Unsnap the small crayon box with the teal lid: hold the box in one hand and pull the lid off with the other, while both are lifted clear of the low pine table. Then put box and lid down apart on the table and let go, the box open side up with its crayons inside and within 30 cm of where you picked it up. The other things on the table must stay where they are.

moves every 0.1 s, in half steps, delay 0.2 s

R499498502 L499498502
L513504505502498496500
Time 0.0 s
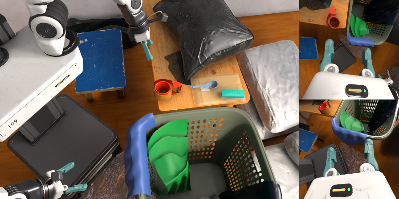C559 R437710306567557548560496420072e352621272 L493682410528594483502481402072e429572409

L535512512505492491500
L560522519508488486500
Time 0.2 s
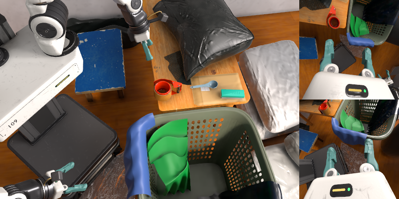C559 R437710306567557548560496420072e352621272 L494682410529594483502482402072e430573409

L582528524513484480500
L597534527515480476500
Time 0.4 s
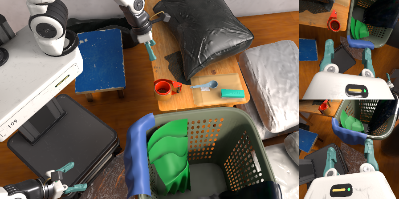C559 R437710306567557548560496420072e352621272 L499684412533593487505484401072e435574410

L606538530516478475500
L610538532517478473500
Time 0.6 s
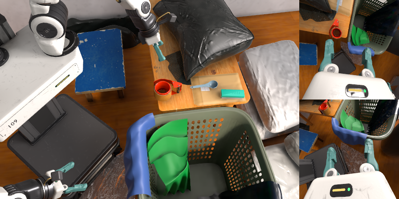C559 R437710306567557548560496420072e352621272 L508688414540591493510488401072e442577411

L610534532515478472500
L601526527512478473500
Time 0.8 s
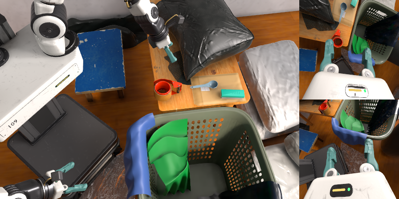C559 R437710306567557548560496420072e352621272 L519693417548588502516493402072e451582419

R498500499 L591524524513480475500
L577522521511484479500
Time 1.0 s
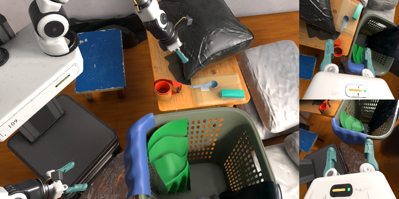C559 R437710306567557548560496420072e352621272 L529696420554583509523496403072e457588426

L563518518510488481500
L549514515508490486500
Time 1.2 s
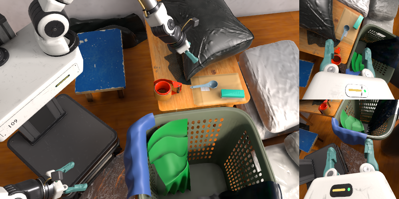C559 R437711306567557548560496420072e352621272 L538699423560578517529498404072e462594428

L535508510506492489500
L521504507504494493500
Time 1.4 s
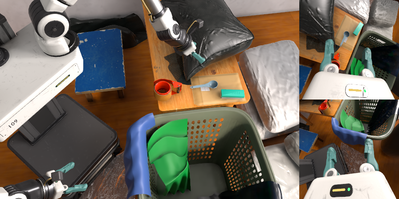C559 R437710306567557548560496420072e352621272 L543700424562575521532500405072e466598429

L512500504
hold
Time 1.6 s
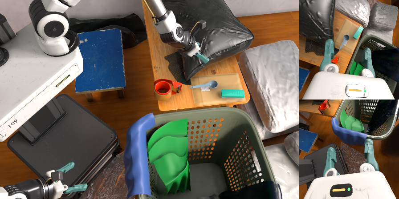C559 R437710306567557548560496420072e352621272 L545701424564574523534500406072e467600429

L502498501501500498500
hold
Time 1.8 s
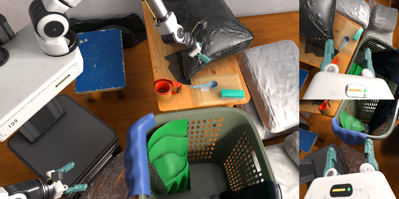C559 R437710306567557548560496420072e352621272 L545701425564573523534500406072e468600429

hold
hold
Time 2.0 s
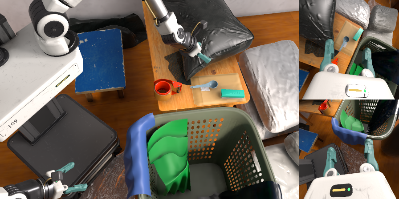C559 R437710306567557548560496420072e352621272 L546701425564573523534500406072e468601429

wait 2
L496496500
hold
L497496501
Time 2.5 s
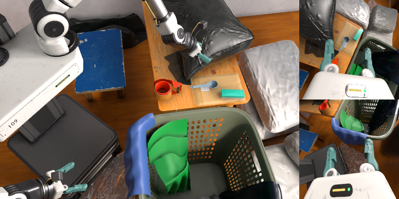C559 R437710306567557548560496420072e352621272 L545701425564573523534500406072e468600429

hold
hold
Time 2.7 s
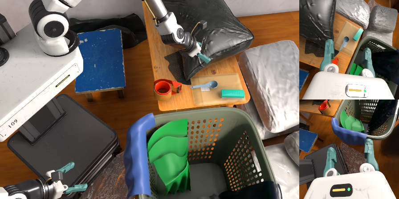C559 R437710306567557548560496420072e352621272 L545701425564573523534500406072e468600429

R500496504 L503498499
R510490524505496496500 L521498495500506500500
R525482547511490492500 L543498491500512500500
R539472575517482489500 L569498485499520502500
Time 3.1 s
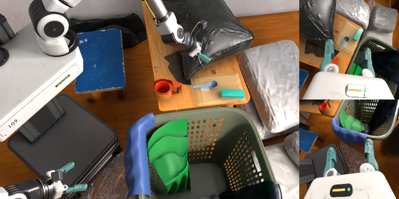C559 R437710307567557548560496420072e352622272 L546701424564573523534500406072e468601429

R546466591519480485500 L585498482499524502500e531530467
R542468586518482487500 L579498484499522502500
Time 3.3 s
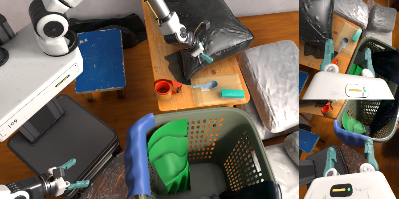C559 R441708314566551555565498424072e355624271 L553701423565574519528500404072e470603427

R534472573516484488500 L567496486500518500500
R529476564515486490500 L555496486500516500500
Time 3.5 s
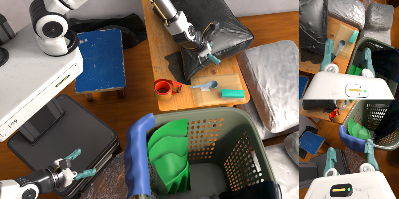C559 R446705323564545562570500428072e359627270 L561701422566574514520500402072e473606423

R530476562515486490500 L555496486500516500500e523532462
R534474568515484490500 L559494484501518498500e518544509
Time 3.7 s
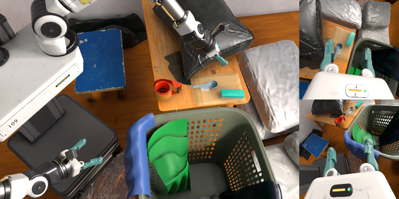C559 R449702330562539568573501432072e363630270 L567701420566574510515500401072e476609419

R534472573516484488500 L558494486499516497500e512558554
R540468583518482487500 L558494490498516499500e511572565
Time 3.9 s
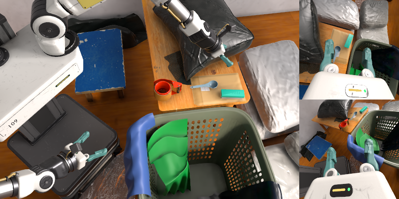C559 R451701334561535571576502435072e367633270 L571701419566575507511500401072e478612418

R546464593521480486500 L555494491499516502500
R551460600524478486500 L550494491500514500500
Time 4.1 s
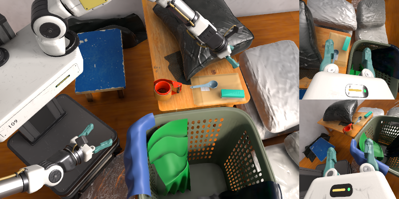C559 R456697344557527578580502441072e373637270 L578701417567574503504500400072e479619425

R548462596522478485500 L542496493498512499500
R541466588519480485500 L528496495498508499500
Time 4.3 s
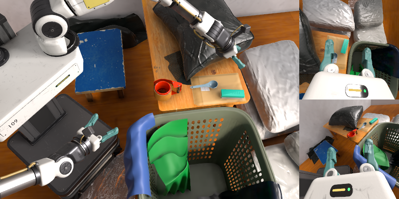C559 R462694354551519584585503447072e381641272 L584701416566575500499501400072e480627428

R535470574518484487500 L512498499
R527476560515488490500 L502496501
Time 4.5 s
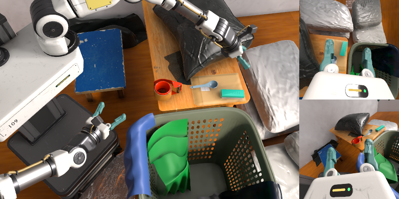C559 R466690363546510588589502454072e389645275 L587701416566575497496500400072e481632428

R519482544511490492500
R513486530507494495500
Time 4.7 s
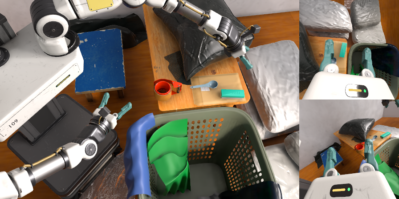C559 R469688368543505590590501457072e394648278 L588701416566575497495500400072e481633428

R508492515
hold
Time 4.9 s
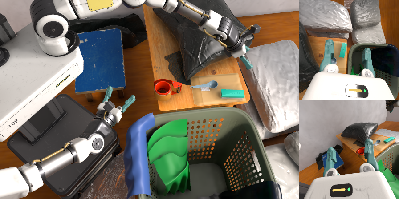C559 R471687373539501592592500461072e397650280 L588701416566575497495500400072e481633428

hold
hold
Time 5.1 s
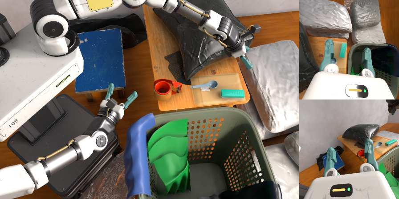C559 R471686373539500592592500461072e397650281 L588701416566575497495500400072e481633428

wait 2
R496498498
hold
R496496500
hold
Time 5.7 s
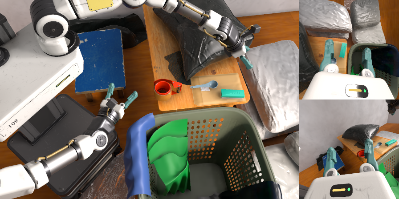C559 R471686373539500592592500461072e397650281 L588701416566575497495500400072e481633428

hold
R498500499
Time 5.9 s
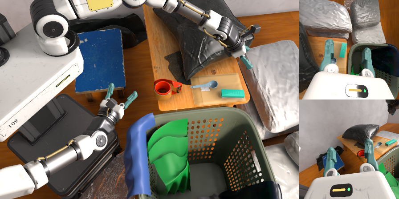C559 R471686373539500592592500461072e397650280 L588701416566575497495500400072e481633428

R498504499 L498502499
R498512499e500516500 L498510499e500518500
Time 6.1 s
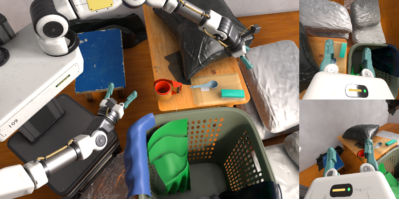C559 R471686373539500592592500461072e397650280 L588701416566575497495500400072e481633428

R498522499e500528500 L498522499e500530500
R498536499e500540500 L497534501e500540500
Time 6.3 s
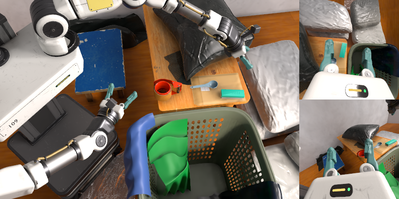C559 R471687373539500592592500461072e397651281 L588702416566575497495500400072e481634428

R497544501e502546501 L497544501e501548498
R497554501e503554504 L497554501e501556498
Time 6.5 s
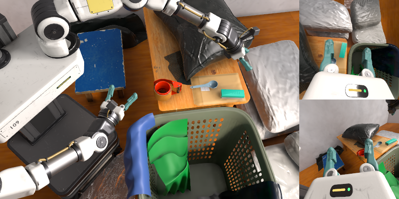C559 R471691373539500592592500461072e397655281 L588705416566575497495500400072e481637428

R498550499e503550504 L498550499e502554496
R498542499e502542501 L498540499e501544498
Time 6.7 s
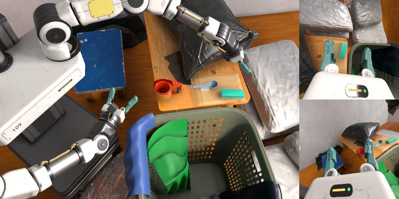C559 R471698373539500592592500461072e397660281 L588712416566575497495500400072e481643428

R498540499e502540501 L496536498e501542498
R497542501e502542501 L496540500e500544500
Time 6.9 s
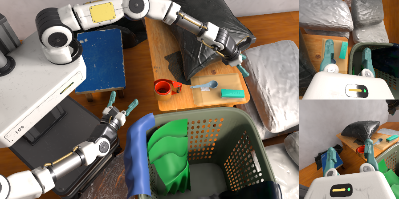C559 R471701373539500592592500461072e397664281 L588715416566575497495500400072e481647428

R498542499e502544501 L497542501e501546498
R498538499e502542501 L498538499e501544498
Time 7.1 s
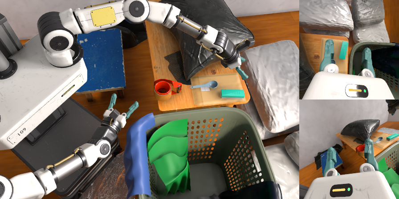C559 R471705373539500592592500461072e397668281 L588720416566575497495500400072e481651428

R498538499e502540501 L498536499e500544500
R497538501e502540501 L496536498e500542500
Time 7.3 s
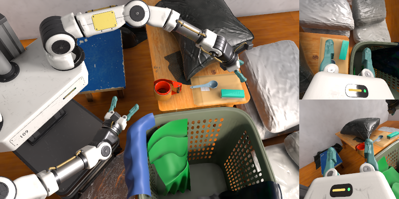C559 R471709373539500592592500461072e397673281 L588724416566575497495500400072e481655428

R497540501e502542501 L497538501e500544500
R498542499e502544501 L498540499e501546498
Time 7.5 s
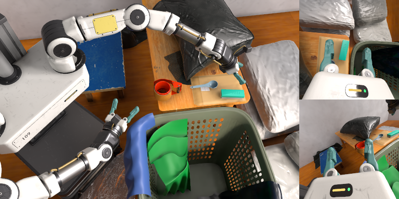C559 R471714373539500592592501461072e397676281 L588729416566575497495500400072e481659428

R498538499e502542501 L498538499e501544498
R498540499e502542501 L498538499e501544498
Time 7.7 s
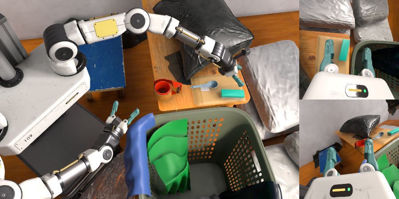C559 R471719373539500592592500461072e397681281 L588733416566575497495500400072e481664428

R497540501e502542501 L497538501e500544500
R498542499e502544501 L497542501e500546500
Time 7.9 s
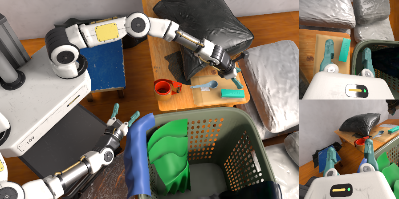C559 R471723373539500592592500461072e397685281 L588737416566575497495500400072e481668428

R498538499e502542501 L498538499e500544500
R498538499e502542501 L498538499e501544498
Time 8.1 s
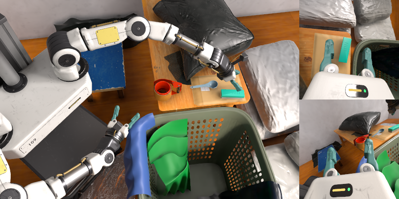C559 R471726373539500592592501461072e397689281 L588740416566575497495500400072e481672428

R499538502e502542501 L498536499e501542498
R499538502e502542501 L498536499e500542500
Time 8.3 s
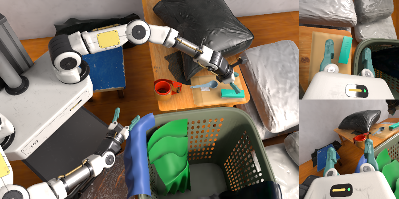C559 R471731373539500592592500461072e397693281 L588745416566575497495500400072e481676428

R498530499e500536500 L498528499e498536499
R498520499e499526497 L497518501e499526502
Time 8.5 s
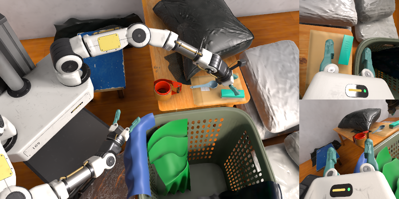C559 R471734373539500592592500461072e397697281 L588749416566575497495500400072e481680428

hold
hold
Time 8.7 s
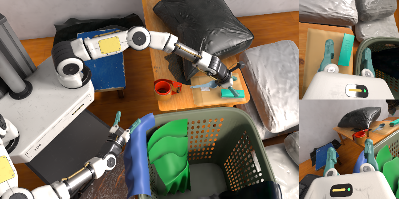C559 R471736373539500592592500461072e397700281 L588751416566575497495500400072e481683428

hold
hold
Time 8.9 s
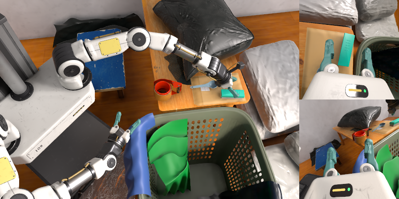C559 R471736373539500592592500461072e397700280 L588751416566575497495500400072e481683428

hold
L498518499500500500480
L500538500
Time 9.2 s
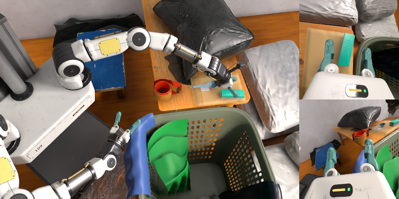C559 R471736373539500592592500461072e397700281 L588751416566575497495500400072e481683428

L500548500
L501542498
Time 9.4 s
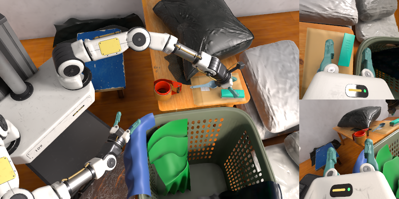C559 R471736373539500592592500461072e397700281 L588753416566575497495500400072e481686427

L500530500501502498500
L500518500
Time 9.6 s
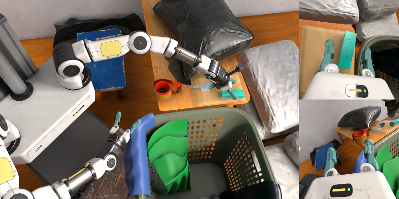C559 R471736373539500592592500461072e397700281 L588759416566575497495500400072e482690426

L498508499
L498502499
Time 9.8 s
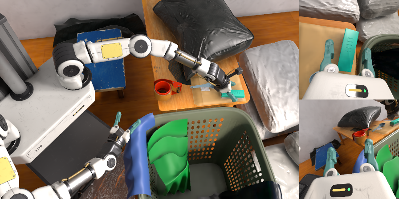C559 R471736373539500592592500461072e397700281 L588761416567575496494500400072e482692426

R498498499
L498498499500500500475
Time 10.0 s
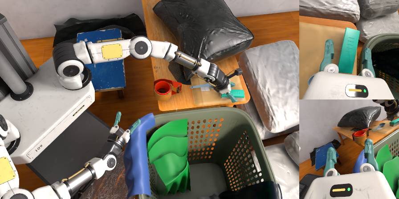C559 R471736373539500592592500461072e397700281 L588762416567575496494500400064e482693425

hold
hold
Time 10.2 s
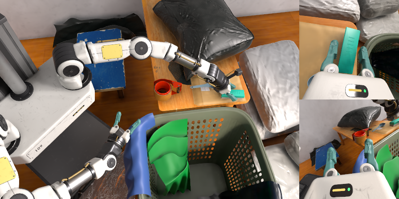C559 R471736373539500592592500461072e397700280 L588762416567575496494500400048e482693425

hold
hold
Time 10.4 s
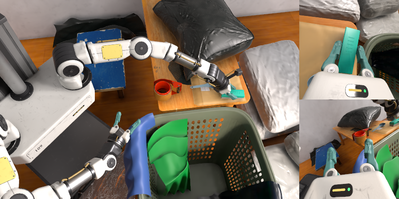C559 R471736373539500592592500461072e397700280 L588762416567575496494500400034e482693425

hold
L498498499500500500490
R499498502500500500490 L496494500
R502498505 L488474498500506500500
R503498511 L474450497500514500500
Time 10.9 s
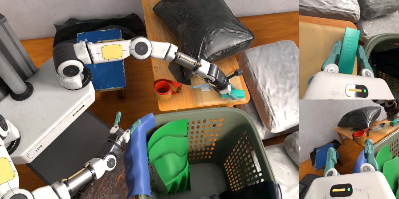C559 R471736373539500592592501461072e397700281 L588762416566575496494500400034e482693425

R503496515 L457424495500526500500
R504496518 L439414492500536500500
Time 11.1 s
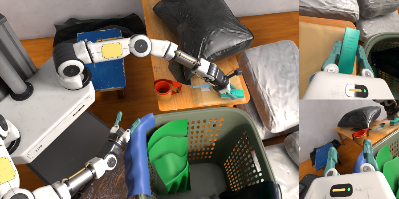C559 R472736374539500592592501461062e398701281 L585756415566575493489500401034e481687429

R506496519 L417422489500546500500
R509496521 L400440487499556502500
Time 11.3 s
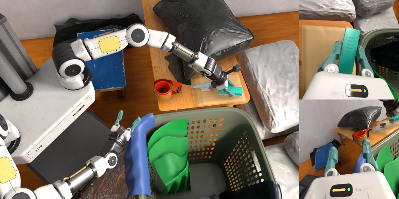C559 R472736376539500592592501461062e399701282 L579748415565574485476501403034e477679436

R510498524 L391460487499560502500
R509498525 L388472485497562501500
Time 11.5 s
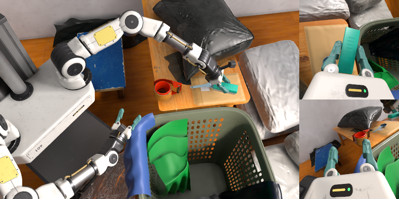C559 R473736379539500592592500461062e400702283 L569743413560575473458501409034e470674446

R509496525501500498500 L388476485498562499500
R509496525 L387476487498562499500
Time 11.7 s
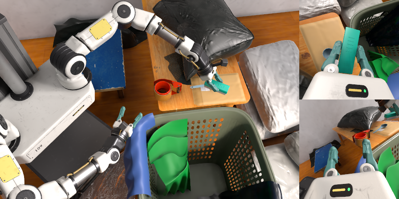C559 R474736380539500592592501461062e401703284 L561742412556575464445501416034e463675455

R510496524 L384476488500564500500
R508496523 L382478487499564502500
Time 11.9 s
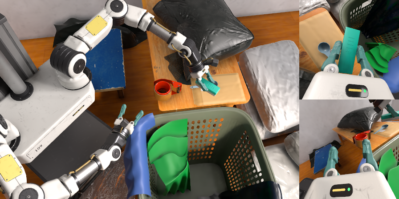C559 R475735384539500592592500461062e403704286 L547739411545575452426501432034e455678462

R507496520 L384478488499562502500
R507496520 L381478488497562501500
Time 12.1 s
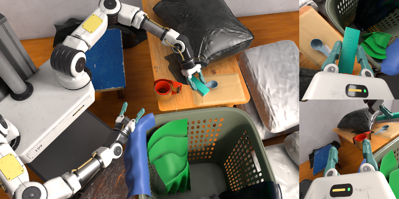C559 R476735386539500592592500461062e404704287 L536738410534575443414501449034e448681467

R506496519 L383478489497562501500
R506498519 L383480489499564502500
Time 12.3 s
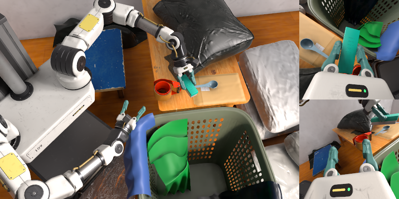C559 R477735387539500592592500461062e406705288 L528736409526575439407501462034e443684470

R505498516 L385480490499562502500e464504512
R506498514 L385480490499562502500
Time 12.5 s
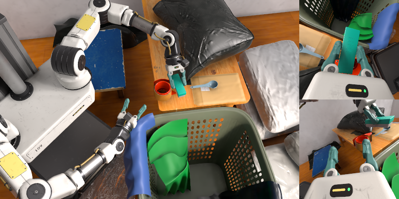C559 R478735389539500592592500461062e407705290 L517734408513575435402501482034e438685472

R505496512 L396480491499556502500
R505496512 L405482494499550502500
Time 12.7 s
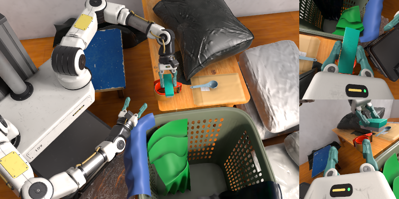C559 R479735391539500592592500461062e408706290 L506733407499575434400501502034e434685473

R503496511 L420484496499542502500
R501498510 L434488496500536500500
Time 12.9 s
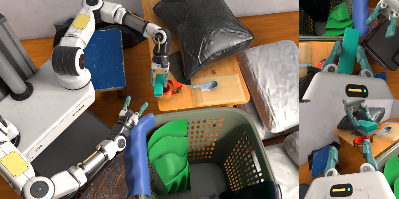C559 R479735392539500592592500461062e408706291 L494731406486575435402501522034e432685474

R501498507 L452490497500526500500
L465492497500518500500
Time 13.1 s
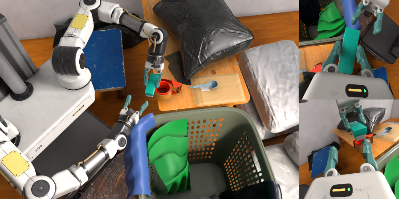C559 R480735393539500592592500461062e409706292 L489730406479575437406501533034e430685474

R499498502 L479494500499510502500
R499498502 L489496499500506500500
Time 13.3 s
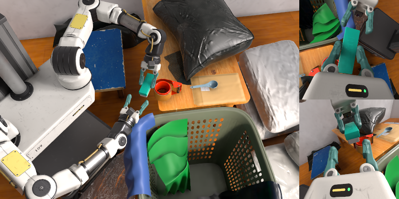C559 R480735394539500592592500461062e409707292 L486729406476575438407501537034e429685474

L494498499
R500498500 L496498500500502500500
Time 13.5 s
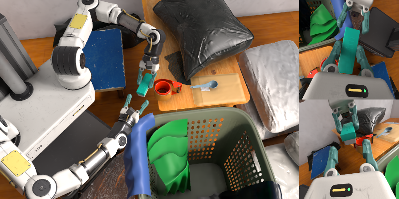C559 R480735394539500592592500461062e409707292 L485729406475575438408500539034e429685474

hold
L500498500
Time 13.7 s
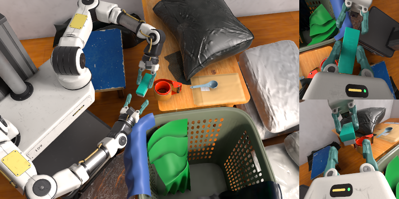C559 R480735394539500592592500461062e409707293 L485729406474575439408500539034e429685474

hold
R503498511500500500486
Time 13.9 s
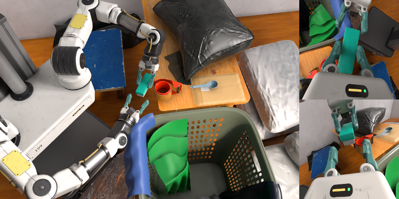C559 R480735394539500592592500461062e409707293 L485729406474574439408500539034e429685474

R513498534
R520498552
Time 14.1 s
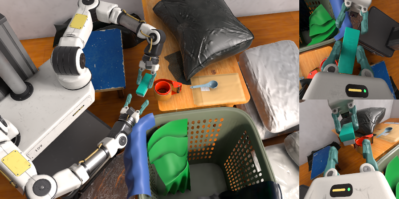C559 R480735394539500592592500461062e410707293 L485729406474575439408500539034e429685474

R522498557
R518498551
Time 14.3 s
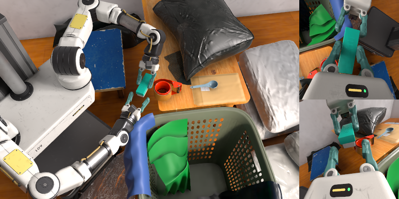C559 R483735401539500592592500461048e413708297 L485729406474575439408500539034e429685474

R514498537
R507498524498500499475
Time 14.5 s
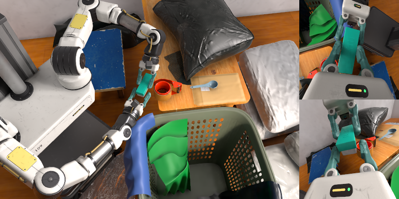C559 R484735404539500592592500461048e415709301 L485729406474575439408500539034e429685474

R503498511
hold
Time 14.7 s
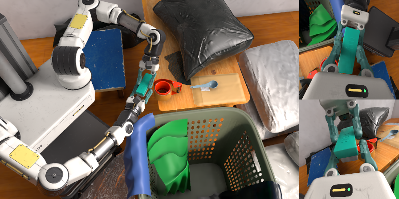C559 R485735407539500592592500461034e417709303 L485729406474575439408500539034e429685474

hold
L498490499
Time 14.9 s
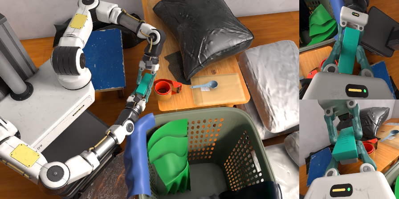C559 R486735407539500592592500461030e417709304 L485729406474575439408500539034e429685474

L499482502
R499500502500500500490 L499472502
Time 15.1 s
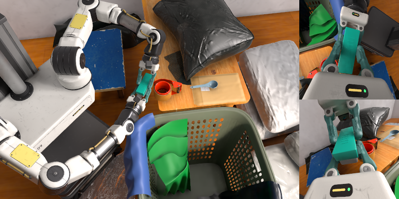C559 R486734407539500592592500461030e417709304 L485729406474575439408500539034e429685474

L500466500
L499466502
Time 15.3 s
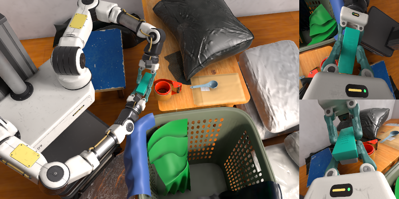C559 R486734408539500592592500461030e417709304 L485727406474575439408500539034e429684474

L498468499
L498470499
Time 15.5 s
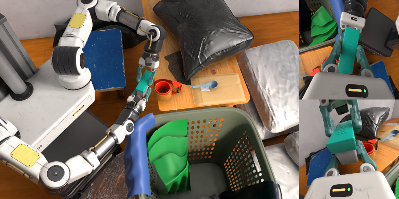C559 R486735408539500592592500461030e417709304 L485724406474575439408500539034e428683474

L498474499
L497482501
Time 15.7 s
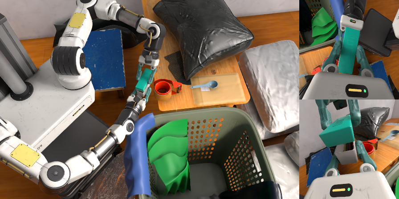C559 R486735408539500592592500461030e417709304 L485721406474575439408500539034e428682474

hold
hold
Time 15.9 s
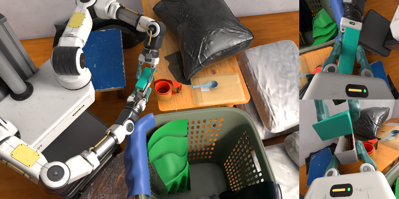C559 R486735408539500592592500461030e417709304 L485719406474575439408500539034e428681474

hold
L508498523
L516498550500498500500
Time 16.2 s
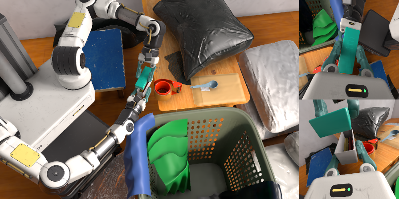C559 R486735408539500592592500461030e417709304 L485719406474574439408500539034e428681474

L525500580500496500500
L532504597500494500500
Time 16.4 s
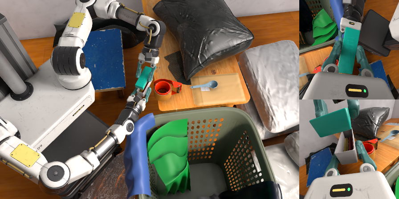C559 R486735408539500592592500461030e417709304 L486719409474574438408500539034e428681474

L537516609501486498500
L539532609503476499500
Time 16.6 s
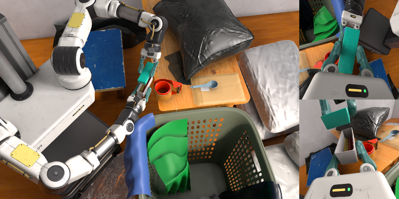C559 R486735408539500592592500461030e417709304 L490719420475574437407500537034e427682475

L535552603503462499500
L533570590502452501500e481486501
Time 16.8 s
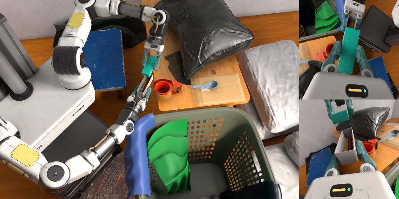C559 R486735408539500592592500461030e417709304 L494722430480574436405501530034e426684475

L530588580500448500500e482470499
L527600569503452499500e491486500
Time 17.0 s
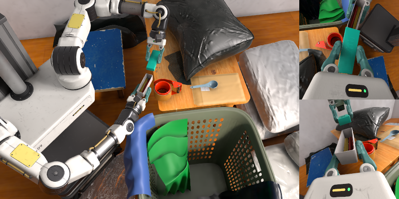C559 R486735408539500592592500461030e417709304 L496726437487574434402500520034e424685475

L518606551504466497500e499520502
L512608533504480497500e511534501
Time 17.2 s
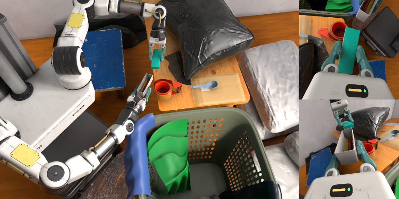C559 R486734408539500592592500461030e417709304 L499735445497574432400500503034e423682475

L506600519503490499500e516538500
L503590511503494499500
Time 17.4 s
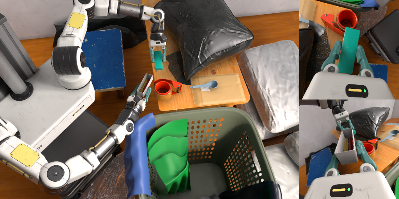C559 R486735408539500592592500461030e417709304 L501748450505574433400500492034e424686475

L500572504
L499556502501498498500
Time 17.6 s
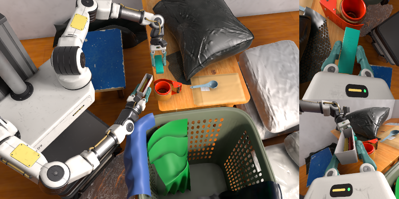C559 R486735408539500592592500461030e417709304 L502756451506574433400500490034e426690475

L498540499
L498528499
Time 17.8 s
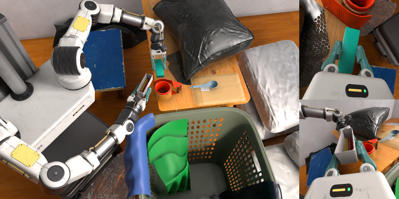C559 R486735408539500592592500461030e417709304 L502764451507574434401500490034e426693475

L500514500
hold
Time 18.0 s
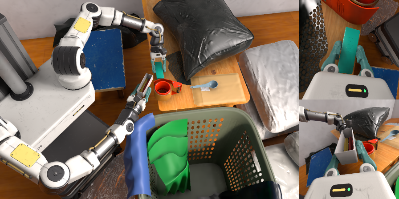C559 R486735408539500592592500461030e417709304 L502767451508574433401501489034e427695475

hold
L500502500500500500510
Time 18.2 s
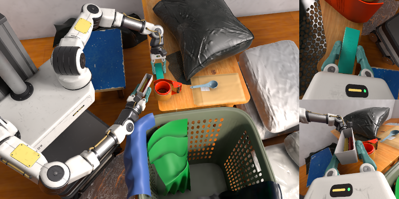C559 R486734408539500592592500461030e417709304 L502767451508574433401501489034e427695474

hold
hold
hold
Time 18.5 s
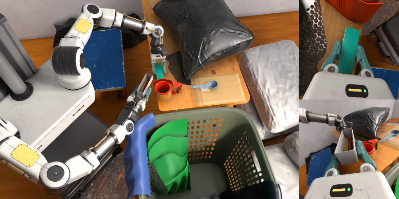C559 R486735408539500592592500461030e417709304 L502767451507574433401500489034e427696474

hold
hold
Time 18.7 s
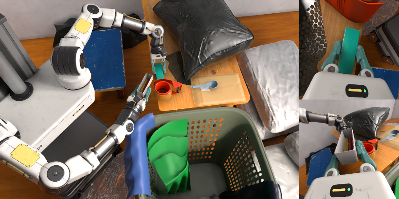C559 R486735408539500592592500461030e417709304 L502767451508574433401501489043e427696474

L496498498
L495478497503502499500
L494450494503504499512
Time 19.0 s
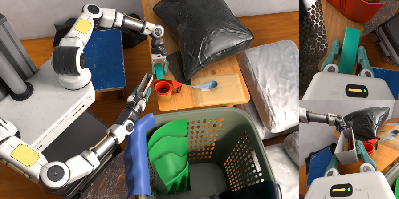C559 R486735408539500592592500461030e417709304 L502768451507574433401500489044e428696474

L495414493503508499500
L495394488503510499500
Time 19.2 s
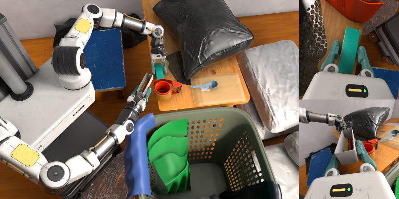C559 R486735408539500592592500461030e417709304 L502764451507575434400501490056e426693475

L492382477504516500500
L487382466507522499500
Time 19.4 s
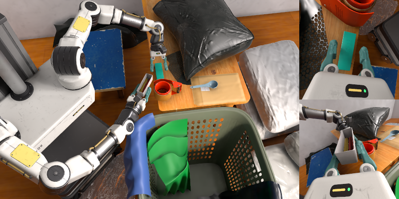C559 R486735408539500592592500461030e417709304 L501757450506575435400501493056e425687475

L479396441510532499500
L472414417512540499500e509434487
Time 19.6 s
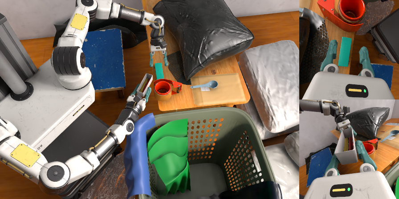C559 R486735408539500592592500461030e417709304 L500743447501577437400501500056e424681475

L465436400514546499500
L463452396514548499500
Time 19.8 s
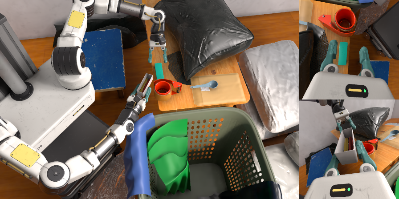C559 R486735408539500592592500461030e417709304 L498734440494580440401502513056e424674474

L464472403512538499500
L465488413506524501492
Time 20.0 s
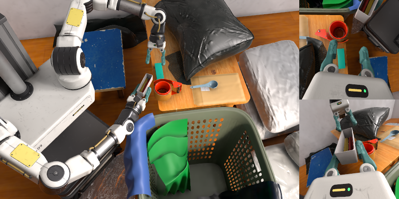C559 R486735408539500592592500461030e417709304 L495730432487583445403501524056e426669472

L468502424502512501500
L474508438
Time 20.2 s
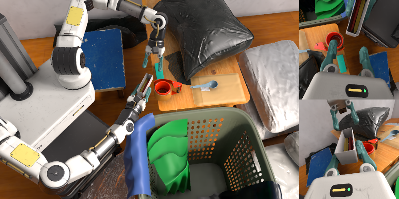C559 R486735408539500592592500461030e417709304 L491728421481585451407500537056e428666471

L481510456
L487506470500500500479
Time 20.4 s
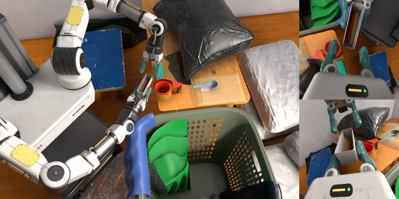C559 R486735408539500592592500461030e417709304 L489729416479585452408500539049e429666470

L491504484
L495500493
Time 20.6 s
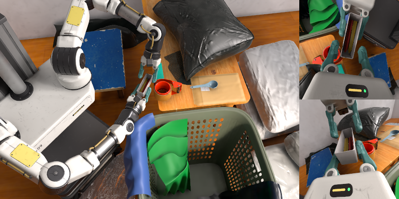C559 R486735408539500592592500461030e417709304 L487730412479585451408500539034e429666470

L496500495498500499494
hold
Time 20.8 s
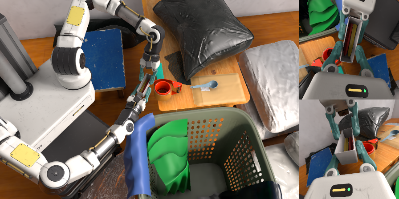C559 R486735407539500592592500461030e417709304 L487730411479585452408500539030e429666470

hold
R500496504500500500524
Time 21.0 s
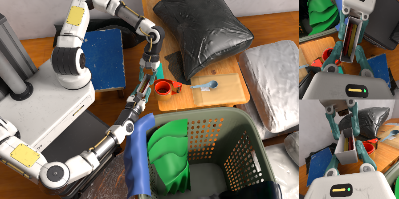C559 R486735407539500592592499461030e417709304 L487730411480585452408500539030e429666470

hold
hold
hold
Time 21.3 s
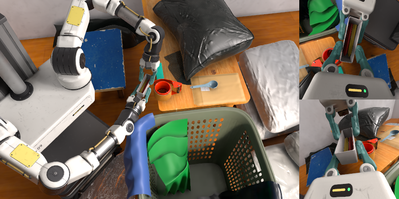C559 R486735407539500592592499461030e417709304 L487730411480585451408500539030e429666470

hold
hold
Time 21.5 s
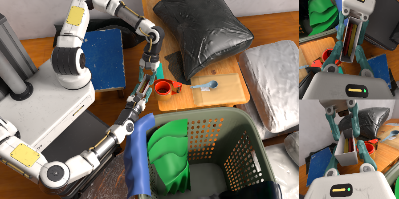C559 R486734408539500592592499461054e417709304 L487730411480585451408500539030e429666470

R496498495500500500506
R487498473
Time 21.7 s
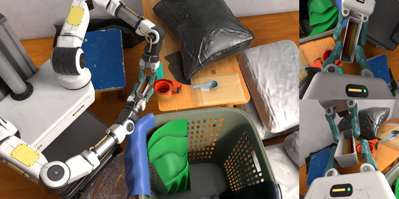C559 R486734408539500592592499461054e417709304 L487730411480585451408500539030e429666470

R478498445 L500496500
R466496416497506505500 L511482497500490500500
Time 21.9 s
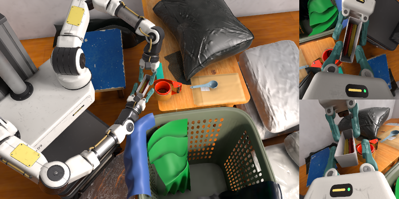C559 R485734407539500592592500461060e416709302 L487730411480585451408500539030e429666470

R458494400491514509500 L523468494500476500500
R463490412483526518500 L533474493500460500500e491474491
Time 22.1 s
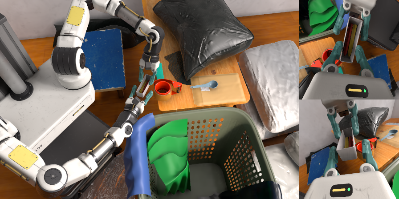C559 R482734399540501592592500460060e412707296 L487729410480585451407500537030e429666470

R473488433476536523500 L535492494500448500500
R480486453471540528500 L535508494500440500500
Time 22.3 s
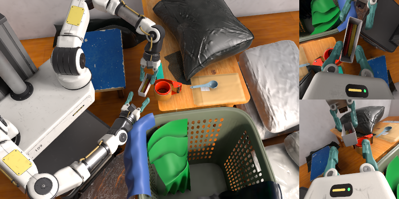C559 R478734389547508588588503453060e404706288 L491726410486585449403500525030e429663469

R483484457470542530500 L535514494501436498500
R483482457470544531500e470528493 L535516494501434498500
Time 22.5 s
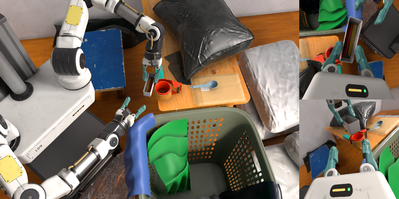C559 R477733385555517582583505444060e398709283 L493727409493585447401499512030e428661469

R483482457470544530500 L535516494501434498500
R484484457471542528500 L537516495498432499500
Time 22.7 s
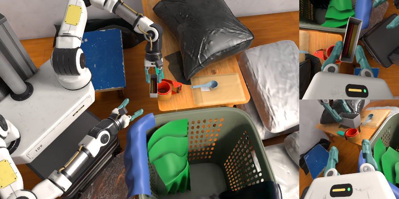C559 R475732381563531571573507432060e394713282 L497728409505585448401500490030e427658467

R484486462475538525500 L537516495499432497500
R488488468477534522500 L534514496501434498500e523430444
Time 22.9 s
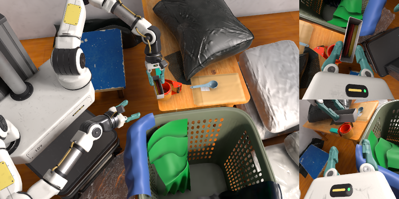C559 R473730376570546555559506420060e394712282 L502731408519585451407499463030e427654465

R489488474481528519500 L534514496501434498500e536422424
R490492481485522515500 L534516496500434500500e547420405
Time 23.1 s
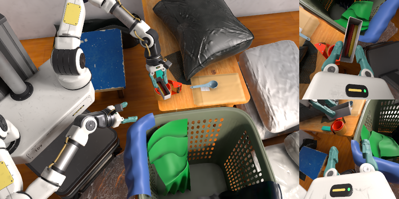C559 R472728373572555543549504413060e396709283 L505732407530585456418500443030e430648460

R491492486490516510500 L533518497500434500500e552428392
R495494493494510506500 L530514498503440499500e552438383
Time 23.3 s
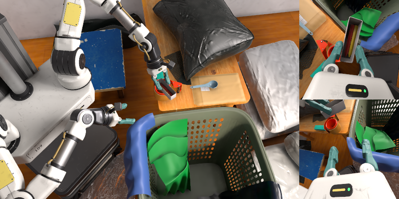C559 R471728370571561534542501409060e399707284 L509734407538585464432499427030e434641452

R497496496496504503500 L526512498503444499500
L524510497501450498500
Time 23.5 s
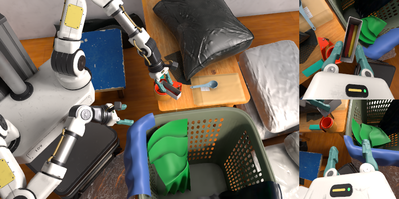C559 R471727370571563530539501408060e400706284 L511736407543585470445499417030e439635441

L523508499501452498500
L523508499501452498500
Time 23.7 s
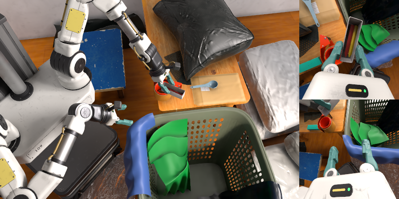C559 R471727369571564529538500407060e401705284 L514738407548585481464499407030e444631429

L523520499501454498500
L526548498501454498500
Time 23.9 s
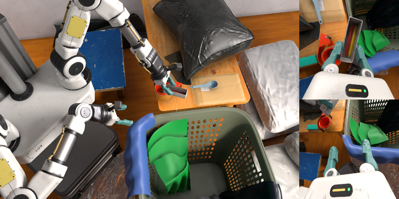C559 R471727369571564529538500407060e401705284 L516739406550585486475499403030e448630418

L527572501503458499500
L524582502504468500500
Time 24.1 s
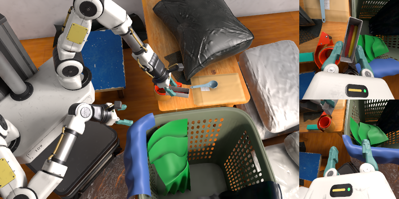C559 R471727369571564529538500407060e401705284 L519742406552585494490499400030e453632408

L515576501503478499500
L506566501
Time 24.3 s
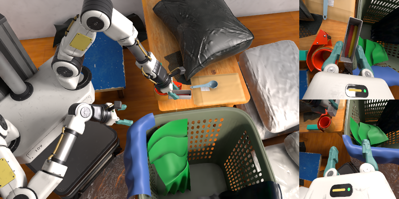C559 R471727369571564529538500407060e401705284 L522750406552585501504499400030e460638398

L500554500501496498500
L497538501
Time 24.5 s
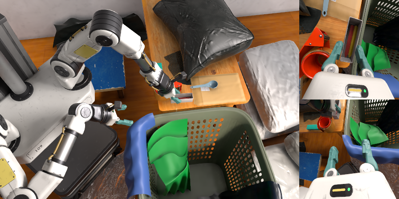C559 R471727369571564529538500407060e401705284 L523757406552585505510499401030e464644392

L497524501
L497510501
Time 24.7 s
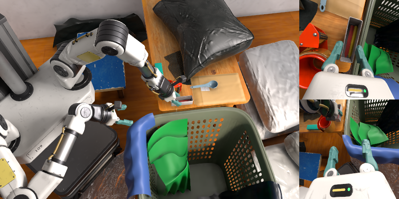C559 R471727369571564529538500407060e401705284 L523762406552585505511499401030e467648389

hold
hold
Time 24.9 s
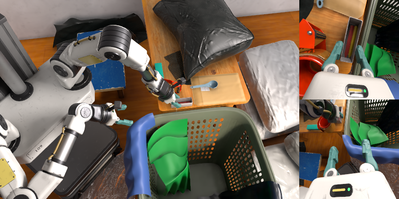C559 R471727369571564529538500407060e401705284 L523764406553585505511499401030e467649389

hold
hold
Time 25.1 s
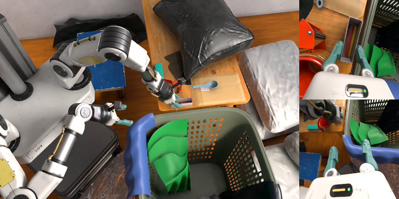C559 R471727369571564529538500407060e401705284 L523764406553585505511500401030e467649389

R500500500
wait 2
R499498502
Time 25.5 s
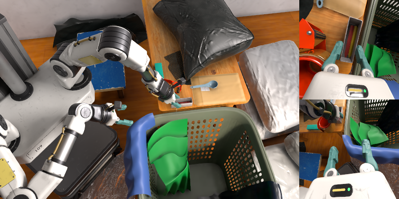C559 R471727369571564529538500407060e401705284 L523764406553585505511500401030e467649389

hold
hold
L497502501502500501510
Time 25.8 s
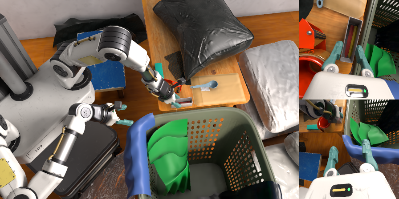C559 R471727370571564529538500407060e401705284 L523764406553585505511500401030e467649389

hold
hold
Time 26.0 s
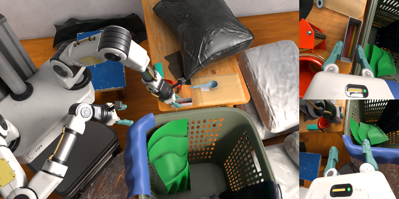C559 R471727370571564529538500407060e401705284 L523764406553585506511500401030e467649388

hold
hold
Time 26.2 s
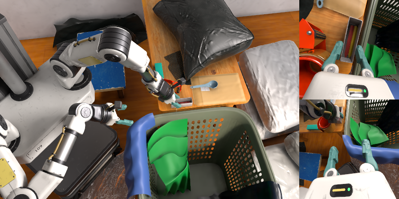C559 R471727370571564529538500407060e401705284 L523764406553585506511500401030e467649388

hold
L498488499e494494494
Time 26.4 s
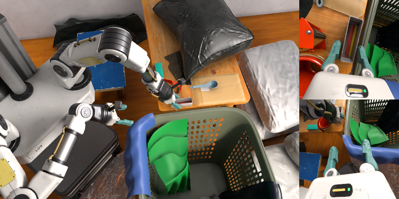C559 R471727370571564529538500407060e401705284 L523765406552585506511500401040e467649388

L498464499e478476495
L496434500e458454498
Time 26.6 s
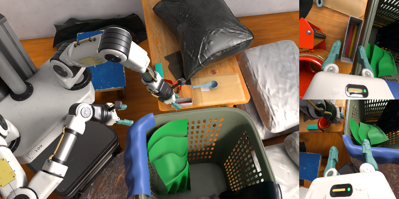C559 R471727370571564529538500407060e401705284 L523764406552585506511500401040e467649388

L487406500e436434509
R498498499 L472394496500500500520e419424515
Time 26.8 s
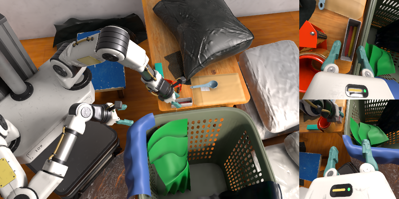C559 R471727370571564529538500407060e401705284 L523756406552585506511500401040e463645387

L457400495e409426521
L446414494
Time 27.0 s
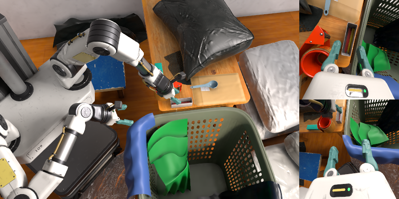C559 R471727370571564529538500407060e401705284 L519746406552585506511500401040e456637389

L449428493
L455440494
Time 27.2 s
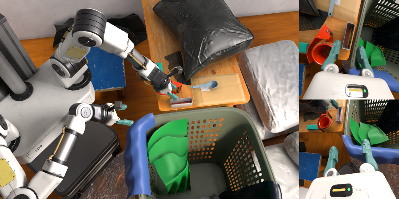C559 R471727370571564529538500407060e401705284 L516740405553585506511500401046e446630391

L466454495
L474468497
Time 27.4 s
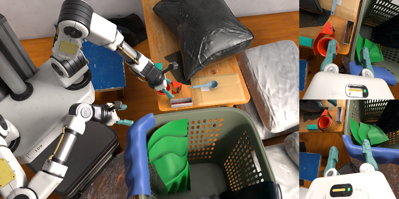C559 R471727370571564529538500407060e401705284 L511734405553585506511500401060e438626395

hold
hold
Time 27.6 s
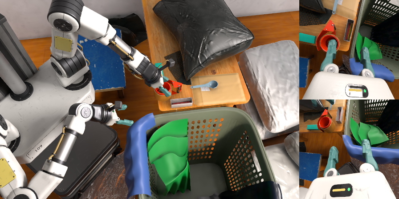C559 R471727370571564529538500407060e401705284 L509730404553585506511500401060e434624398

hold
hold
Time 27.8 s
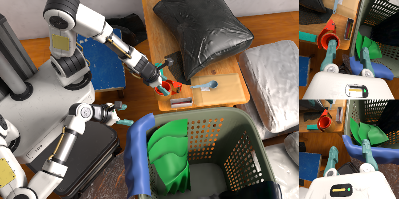C559 R471727369571564529538500407060e401705284 L508730404552585506511500401060e433624398

hold
hold
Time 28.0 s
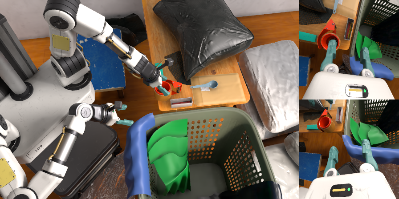C559 R471727369571564529538500407060e401705284 L508730404552585506511500401060e433624398

hold
hold
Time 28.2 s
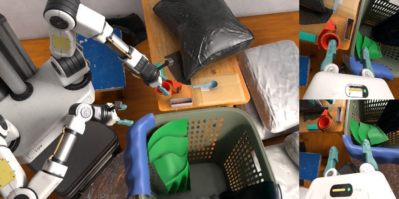C559 R471727369571564529538500407060e401705284 L508730404552585506511500401060e433624398

hold
hold
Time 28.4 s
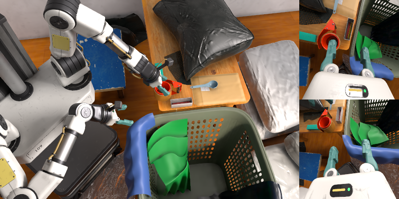C559 R471727369571564529538500407060e401705284 L508730404552585506511500401060e433624398

done
